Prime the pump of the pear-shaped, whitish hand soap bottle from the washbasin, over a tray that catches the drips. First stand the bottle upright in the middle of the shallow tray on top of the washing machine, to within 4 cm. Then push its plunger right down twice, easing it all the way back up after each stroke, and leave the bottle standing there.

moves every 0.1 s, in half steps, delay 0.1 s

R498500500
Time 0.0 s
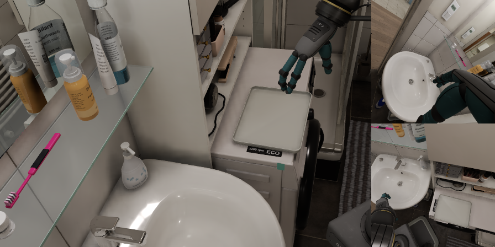C542 R545620408499600499410499456080t513490603i518589604m503590605e617621387

R488510502498504500500
R474524505496510502500
R452548512492518504500
R431568517488526506500
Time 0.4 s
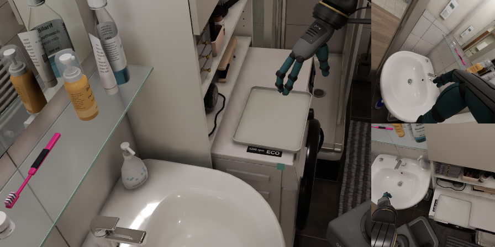C542 R542623409498600498408497460080t513490603i518589604m503590605e618621387

R415586521484534507500
R405594524482538509500
R401598526482542509500
R401600526482544511500
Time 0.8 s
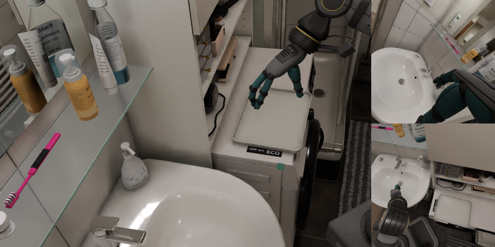C542 R527638413493599489403491480080t513490603i518589604m503590605e616620386

R403598526482544511500
R405596526480544511500
R407592528480546511500
R407588528480546511500
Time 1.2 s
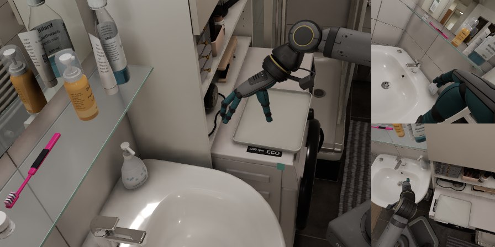C542 R511654417484597481401485506080t513490603i518589604m503590605e610619386

R411584526480546511500
R413580526480544511500
R415576525480544511500
R417574525480544511500
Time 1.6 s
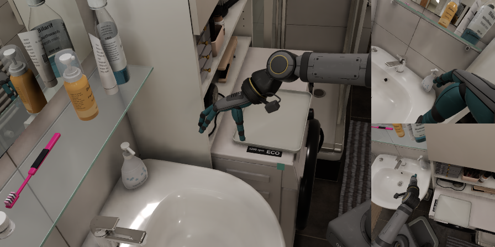C542 R497667422473593475407481532080t513490603i518589604m503590605e600618386

R421570523482546511500
R425568523482546511500
R427564523482546511500
R429560523480544511500
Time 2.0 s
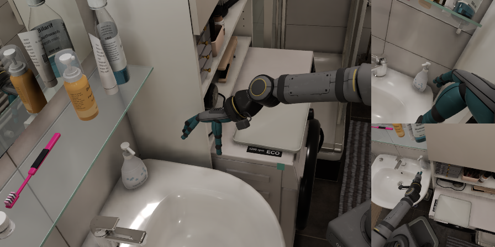C542 R484678426461588474420481557080t513490603i518589604m503590605e587619385

R431556523480544511500
R435552523480544511500
R437548523480546511500
R441544522480546511500
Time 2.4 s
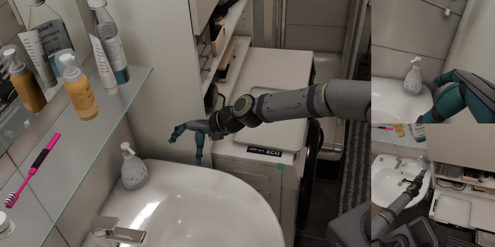C542 R473687430450583476438485577080t513490603i518589604m503590605e575622385

R443540520480544511500
R445536520480544509500e433534481
R449534520480544509500e426542459
R451528520482542509500
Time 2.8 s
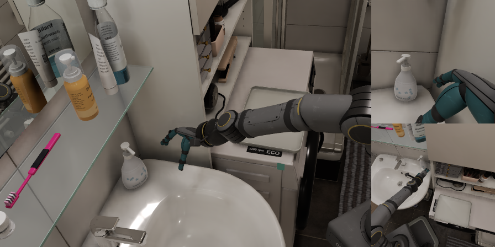C542 R464694434440577481460492592080t513490603i518589604m503590605e563627382

R459522516484538509500
R465514513488532506500
R474508509490524506500
R482504507494518504500
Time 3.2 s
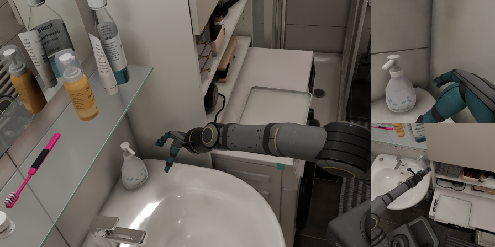C542 R457697437433573487479498598080t513490603i518589604m503590605e552637371

R490502504
R496502502498506502500
hold
hold
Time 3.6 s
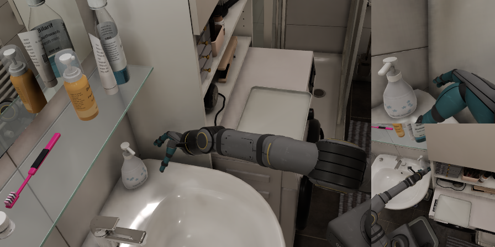C542 R456697438432572489483500599080t513490603i518589604m503590605e550640369

R496502500
R484514501498494502500
R466526499498486504500
R448538500496478508500e490498594
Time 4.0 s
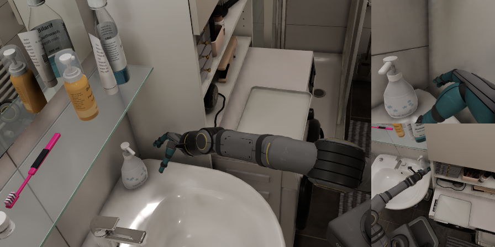C542 R454699438431571487481500598080t513490603i518589604m503590605e549640372

R434546499496472510500
R428546497496468510500
R428544495498466510500
R436540493498468508500
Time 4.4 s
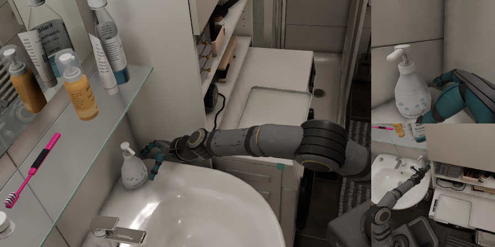C542 R443707437431568474465501594080t513490603i518589604m503590605e545645385

R446532490498472506500
R460522492498478502500
R474514493500484502500
R486506495500492500500
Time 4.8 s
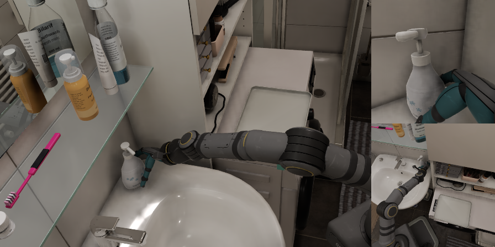C542 R435711436434566464452500588080t513490603i518589604m503590605e540653390

hold
R498500498
hold
hold
Rt500505501i500495501m500495500
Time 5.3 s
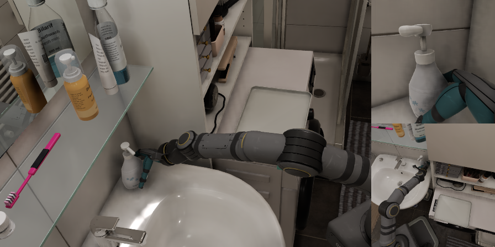C542 R435712436434566463451500587080t513490603i518589604m503589605e540654390

hold
Ri500495501m500495500
Rt500506500i500495500m500495500
Ri500495500m500495500
Rt500505500i500496500m500495500
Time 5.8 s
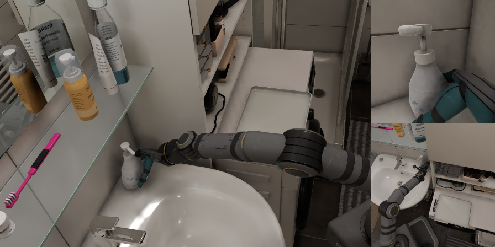C542 R435712436434566463451500587070t513498604i518580606m503582605e540654390

Rt500505500i500496500m500495500
Rt500506500i500496500m500495500
Rt500506500i500496500m500495500
Rt500505500i500496500m500495500
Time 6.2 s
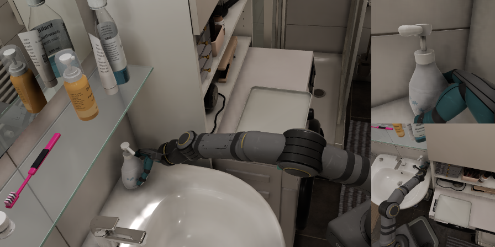C542 R435712436434566463451500587058t513504604i518575605m504576605e540654390

Rt500505500i500496500m500495500
Rt500505500i500496500m500495500
Rt499500500i500496500m500495500
Rt500499500i500496500m500501500
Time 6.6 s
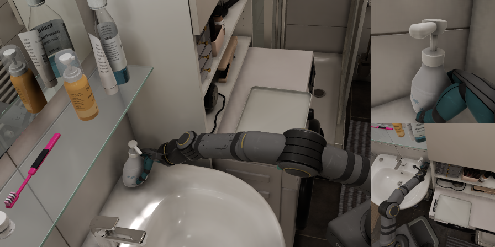C542 R435712436434566463451500587050t513508604i518571605m504571605e540654390

Rt500508500m500499500
Rt502524497i500488499m500494499
Rt503537490i500479496m500488497
R500498500t504538488i499475495m500486497
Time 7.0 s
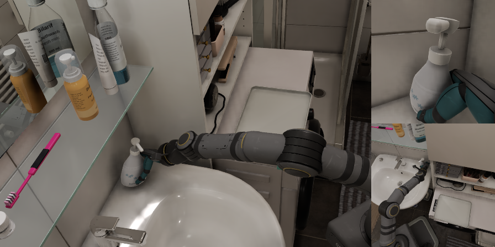C542 R435712436434566463451500587045t512512605i518569606m503570605e540654390

Rt504538487i499473493m500484496
hold
hold
hold
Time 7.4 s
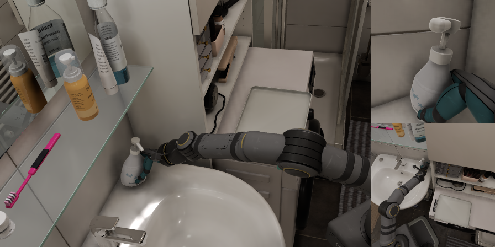C542 R435712436434566463451500587044t513512605i517569605m503569605e540654390

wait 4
R500496500
hold
hold
hold
R510478496
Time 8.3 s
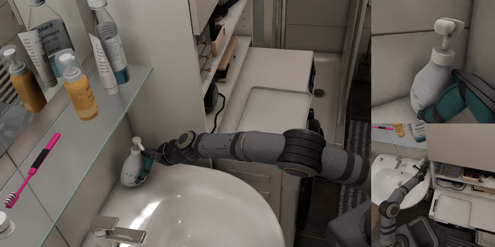C542 R434712436434566463451500587044t513512605i517569605m503569605e540654390

R526460491
R553440480502500498500
R583436469502500496500
R606440460504500494500
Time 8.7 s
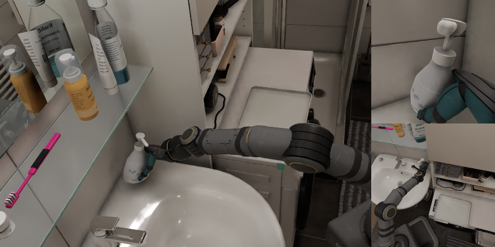C542 R439706434435566464451500587044t513512605i517569605m503569605e543648388

R622452453504500492500
R630466451504500490500
R634478449504498488500
R638486454504500488500
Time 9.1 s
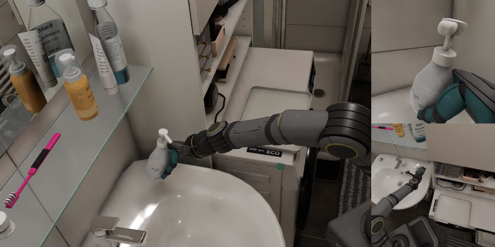C542 R462698425438570465452500588044t513512605i517568605m503569605e562628381

R641490464504500488500
R641492480506504488500
R636494497505504486500
R608498508504504488500
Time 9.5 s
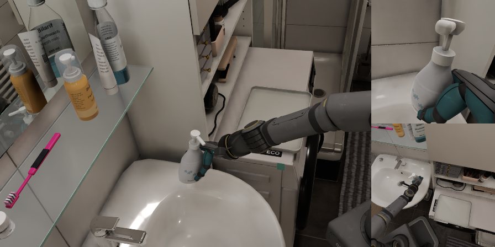C542 R484696421442575468453501588044t513512605i517568605m503569605e583619382

R577502515502504490500
R549504518502504492500
R537504519
R535502519502504494500e522498497
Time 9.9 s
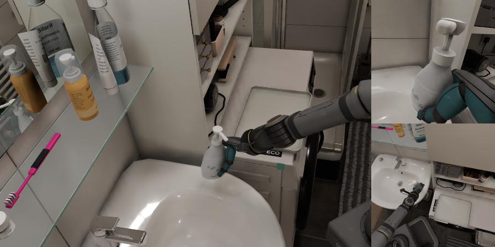C542 R495696423444577470455502589044t513512605i517568605m503569605e593618386

R535500519500504494500e518498489
R541502526500506492500e515498483
R558504554502510490500e517500485
R573504581504512488500e518500489
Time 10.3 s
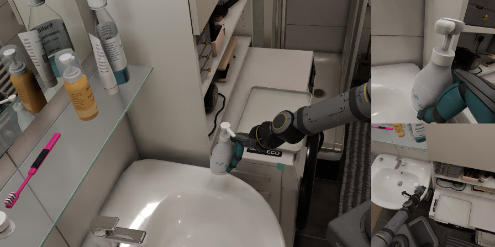C542 R502696427446580472458503591044t513512605i517568605m503569605e598618384

R584504603504516488500
R587506611504518490500
R585508615502520492500
R581510619502520494500
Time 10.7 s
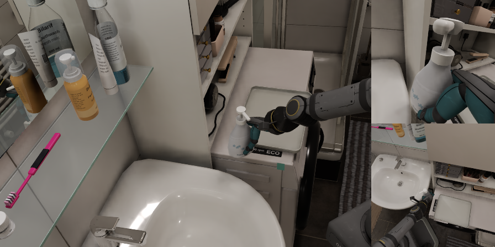C542 R517697445449583479467504594044t513512605i517568605m503569605e599618384

R575512621502522496500
R573516621502522498500t503539486m501485497
R569518621502522498500
R569522619502522498500
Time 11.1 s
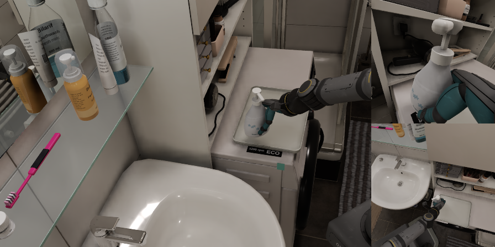C542 R530700465448584485479504598044t512512605i518568605m503570605e593618389

R563530616502522500500
R556538606502520500500
R546544588502516500500
R533546567500512500500
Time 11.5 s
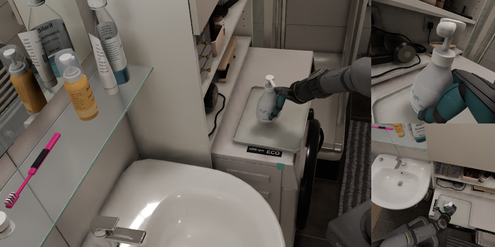C542 R540706483447584491490504599044t511512605i518568605m503570605e581622398

R520540543500510500500
R511530526
R504516512
hold
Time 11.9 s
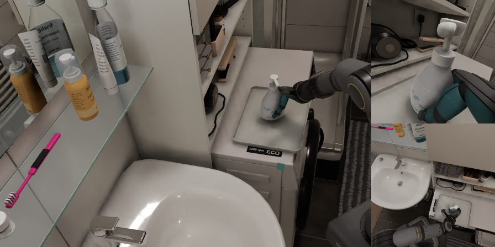C542 R543712489446584494494504600044t511512605i518568605m503570605e576625404

Rt506538486
hold
hold
hold
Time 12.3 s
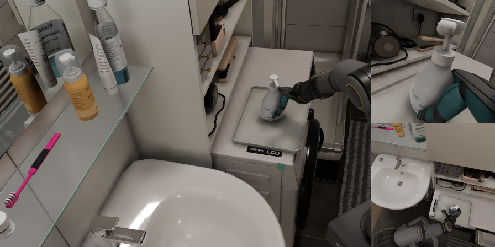C542 R543712489446584494494504600044t513512604i518568605m503569605e576626404

hold
hold
R498498498
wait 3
R498498498502500500500
R498502498508500502500
R500508496512500502500
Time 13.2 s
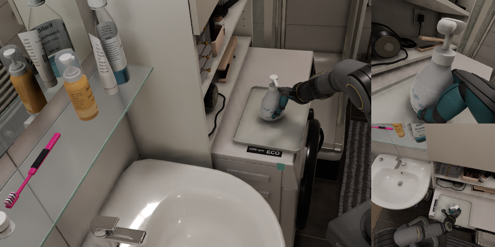C542 R543712489446584495494503600044t513512604i518568605m503569605e576626404

R500510498
R500512498
R500510498
R500508498
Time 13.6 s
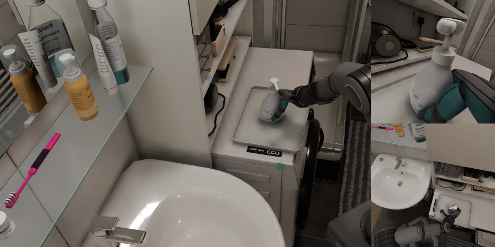C542 R543714489446584498494499600044t513512604i518569605m503569605e575626404

R500498498
hold
hold
hold
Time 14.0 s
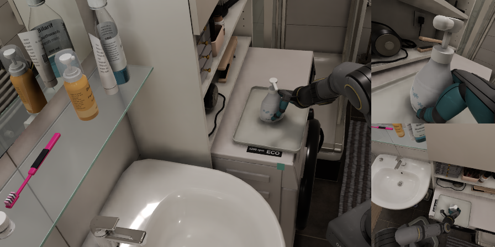C542 R543714489446584498494499600044t514512604i518569605m503569605e575626404

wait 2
R500496500t501535490i499476495m501486497
Rt500517497i499489499m500494499
R502496500t501500500i501500500m500501500
R502496498t501499500i500501500
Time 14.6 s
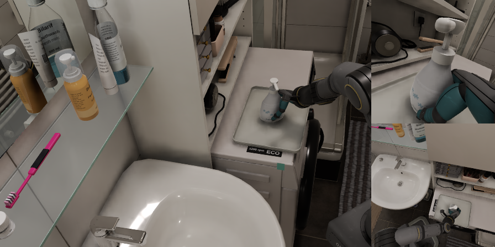C542 R543714489446584498494499600046t514510604i517569605m503570605e575626404

R502494498t501499500i500502500m500502500
R504490498t500499500i500502500m500502500
R516478499t500498500i500503500m500504500
R528464501502498498500t500490499i500509500m500509500
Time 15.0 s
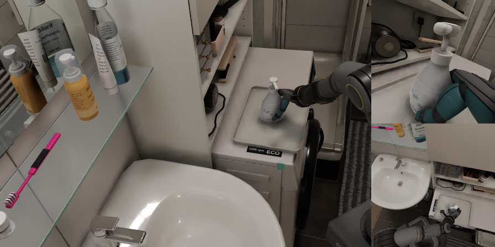C542 R544712489446584498494498600052t514508604i518572605m503573605e577625403

R542440502506490496500t499487500i500513500m500513500
R550420502512482494500t499485500i500511500m500514500
R548406502518472493500i500509498
R540404500522464491500i500503499
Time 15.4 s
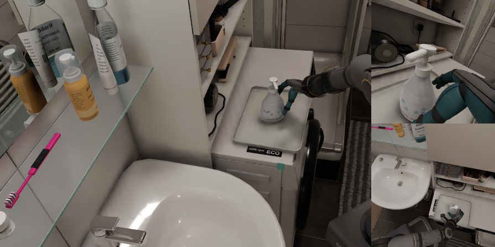C542 R552701489448586499486493599080t513492604i518587605m503588606e584621399

R526410499524460489500m500500499
R516420499523460487500i500501500m500499500
R508426498526460489500
R502430498526458489500
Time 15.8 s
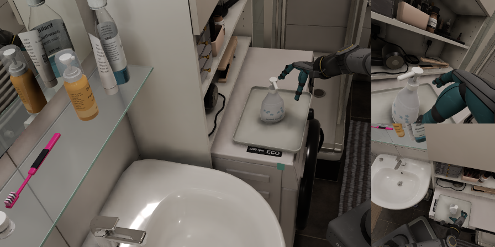C542 R555687489455589500464482591080t513491604i518587605m503588605e590620395

R496434498526458489500
R488438498524458489500
R480444499524458489500
R472450497524458489500
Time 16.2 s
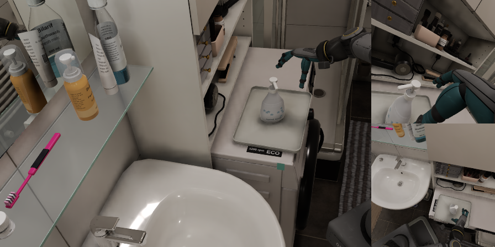C542 R555678489460591502444474579080t513491604i518587605m503588606e591619395

R464458495526460489500
R460466496524462489500
R458476496520468491500
R460486498516474493500
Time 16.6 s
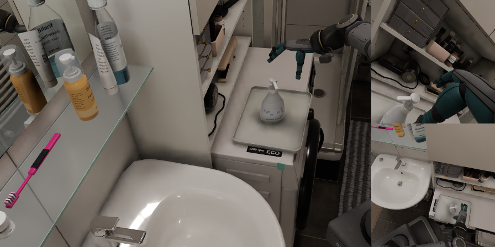C542 R549670489466594507425468557080t513491604i518587605m503588606e589620397

R464498497512482496500
R470504497508488498500
hold
hold
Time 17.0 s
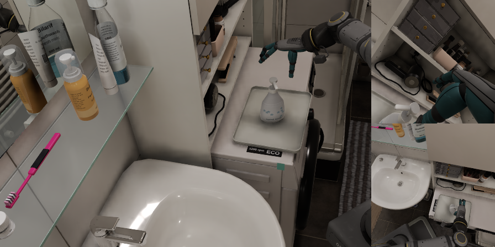C542 R544670489467594509419467549080t513491604i518587605m503588606e587621398

hold
R498500498
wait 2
Rt504503501i500502499
Rt526518501i501511495m500507499
Rt546543491i503523487m500521495
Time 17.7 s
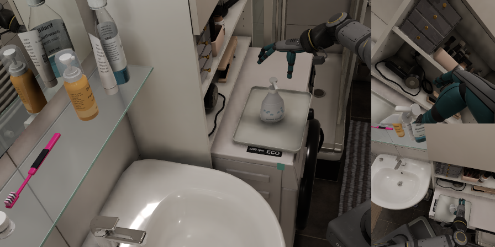C542 R544671489467594509419467549080t521495605i518590604m503590605e587621398

Rt544565474i504528481m500528490
Rt516573461i503519485m501526487
Rt489558465m501520486
Rt482534478
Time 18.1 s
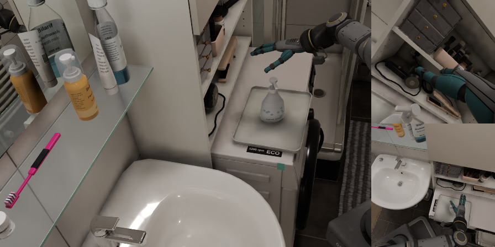C542 R544671489467594509419467549033t561573570i521617586m504622592e587621398

Rt488513491i500498502m500504496
Rt496497503i496483513m499483511
Rt494483511i493456522m499443516
Rt487470512i493434517m501418489
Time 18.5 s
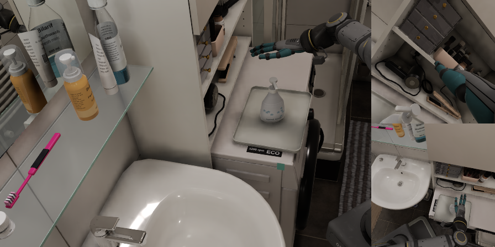C542 R544671489467594509419467549015t549583565i519607594m503616596e587621398

Rt476463503i497444506m502434465
Rt475468498i500467499m504468460
Rt483480495i500489498
Rt490489497i500496499m500498492
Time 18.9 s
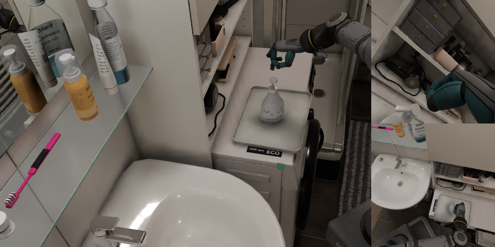C542 R544671489467594509419467549000t523542572i514545606m505538565e587621398

Rt496496497i500498499
R498508498t499498498i500497499
R498522500t499499498i500498499
R496534500
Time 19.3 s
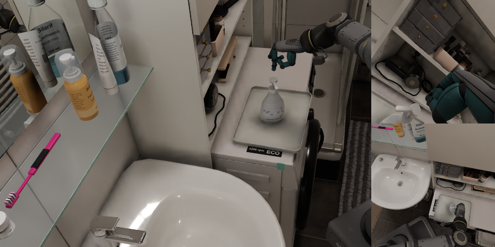C542 R544672489467594509419467549000t518537568i514540604m505537562e587621398

R496538500
R498534498
R498530498i500501501
R500528498
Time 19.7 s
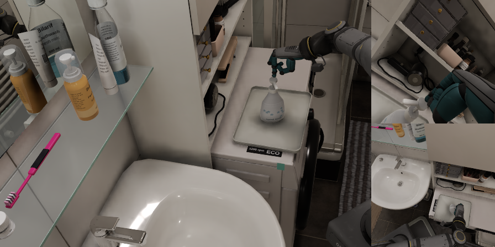C542 R544677489467594509419467549000t518537568i515538604m505537562e586621399

R500528498
R502526496
R502528496
R502528498i500499500
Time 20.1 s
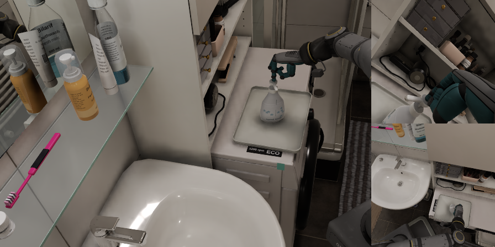C542 R544681489467594509419467549000t518537568i515541605m505537562e585622400

R502528498
R500526498
hold
Ri500497499
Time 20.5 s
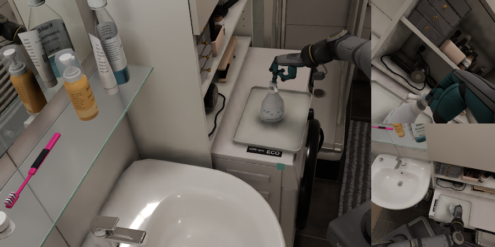C542 R545682488466593510420465549000t518537568i514543605m505537562e585622400

hold
hold
Ri501495499
hold
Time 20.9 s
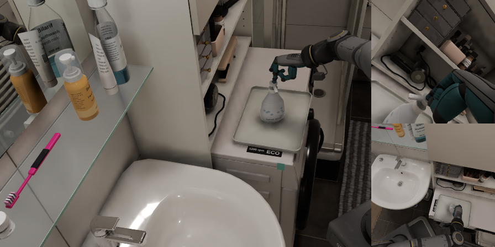C542 R545682488465593510420465549000t518537568i514543605m505537562e585622400

R496516502i501494498
R494512502
R492504502i501493498
R492498502i501493497
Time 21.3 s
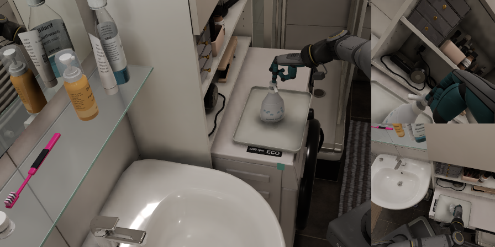C542 R544682488466593509420466549000t518537568i514542605m505537562e585622400

R494490502
R496486500
R496482500i501495498
R498482500
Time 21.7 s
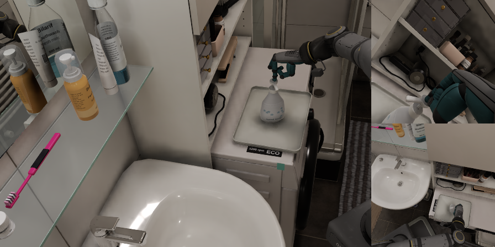C542 R544679489467594509419467549000t518537568i515537603m505537562e585622400

R498484500
R498486500i499500500
R498494500i499502501
R498502500
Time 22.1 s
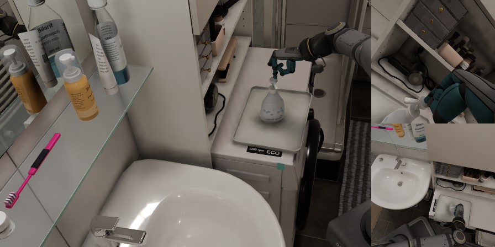C542 R544677489467594509419467549000t518537568i515537603m505537562e586621399

R498512498i500502501
R500518498i500502501
R500524498
R502528498
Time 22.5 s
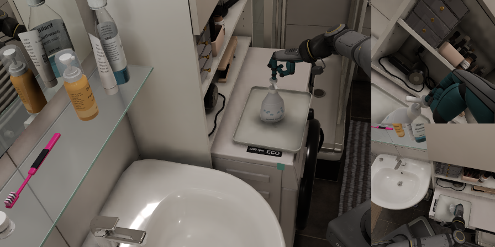C542 R544679489467594509419467549000t518537567i515539604m505537562e585622400

R502530496i499501500
R502530496
R502528498i499501500
R502526498
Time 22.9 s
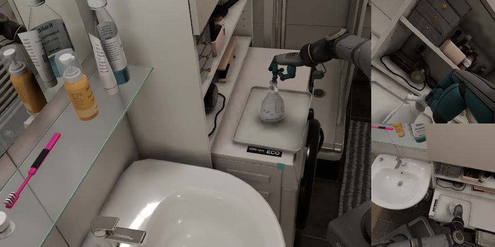C542 R544682488466594509420466549000t518537567i514541605m505537562e585622400

hold
hold
Ri500498500
hold
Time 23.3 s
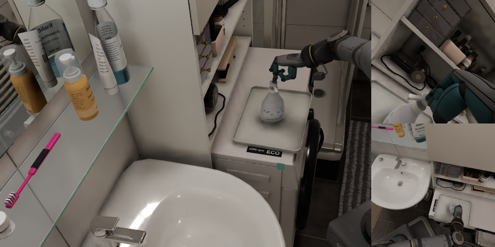C542 R545682488466593510420465549000t518537567i514543605m505537562e585622400

hold
hold
R494516502i501494498
R492512504
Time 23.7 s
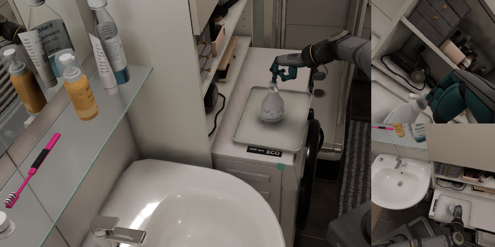C542 R545682488465593510420465549000t518537567i514544606m505537562e585622400

R490504504i501493498
R492498502i501493498
R494490502i501495498
R494486502
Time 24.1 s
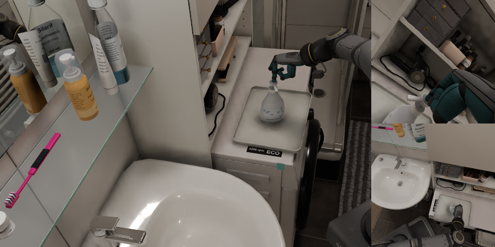C542 R544681489466594509419466549000t518537567i514540605m505537562e585622400

R496482502
R496480500i501495498
R498472498
R500462498i500499500
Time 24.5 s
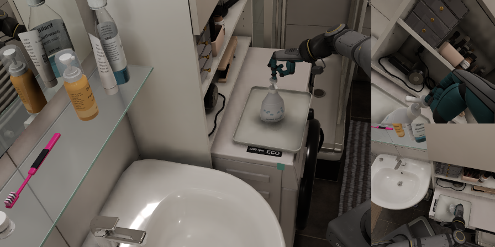C542 R544677489467594509419467549000t518537567i515536603m505537562e586621400

R506444496i499503501
R516430491i499505502
R535416483i500502501
R551416474
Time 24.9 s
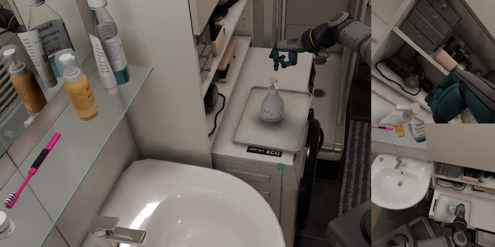C542 R545669488467594509419467549000t518537567i515539604m505537562e588621398

R561428472i500501500
R559448470
R547468476
R533480483i499500500
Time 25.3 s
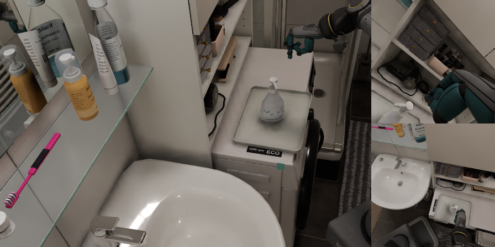C542 R556657483467594509419467549000t518537567i515540604m505537562e596618391

R518490489i500499500
hold
Ri500501500
Ri500501500
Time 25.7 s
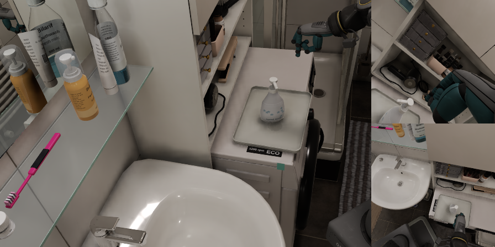C542 R558655482467594509419467549000t518537567i515539604m505537562e598618390

hold
hold
Ri500501501
Ri500501500
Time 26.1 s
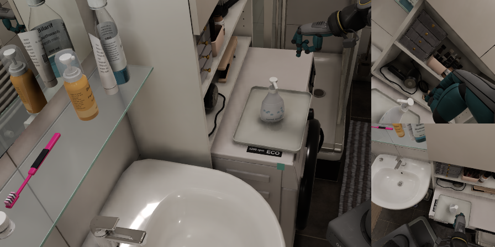C542 R558655482467594509419467549000t518537567i515538604m505537562e598618390

Rt500501505i499508502m500500503
Rt498494524i499524505m499502518
Rt496473535i501539502m498519535
Rt496458529i502536499m499546537
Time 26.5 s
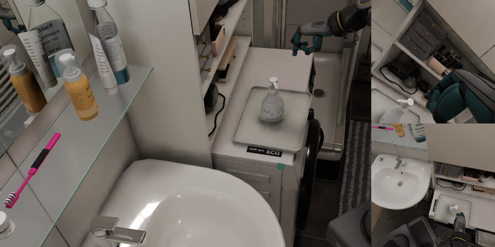C542 R558656482467594509419467549006t516531590i514561608m504539582e598618390

Rt497459513i504528496m499545523
Rt499476502m500530508
Rt500489498m500516500
Rt500496499
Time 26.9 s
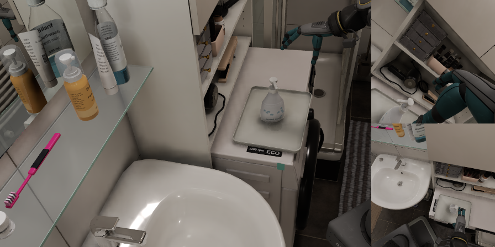C542 R558656482467594509419467549080t513492604i518588605m503585606e598618390

hold
hold
hold
hold
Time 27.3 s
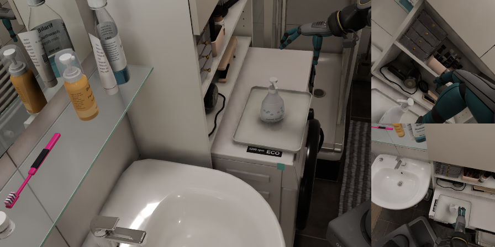C542 R558656482467594509419467549080t513490603i518589604m503589605e598618390

hold
hold
hold
hold
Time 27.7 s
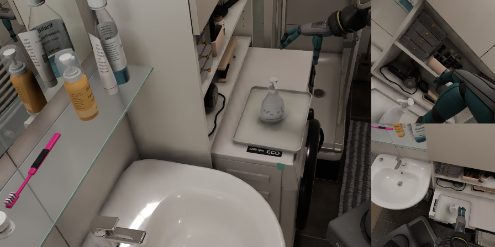C542 R558656482467594509419467549080t513490603i518589604m503589605e598618390

hold
hold
hold
hold
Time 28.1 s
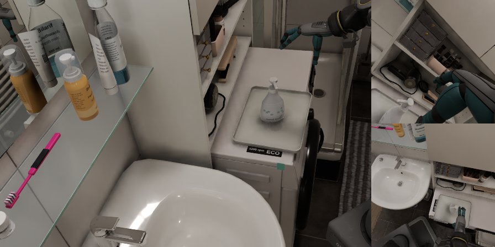C542 R558656482467594509419467549080t513490603i518589604m503589605e598618390

hold
hold
hold
hold
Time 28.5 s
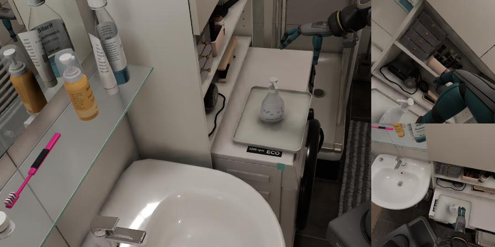C542 R558656482467594509419467549080t513490603i518589604m503589605e598618390

done
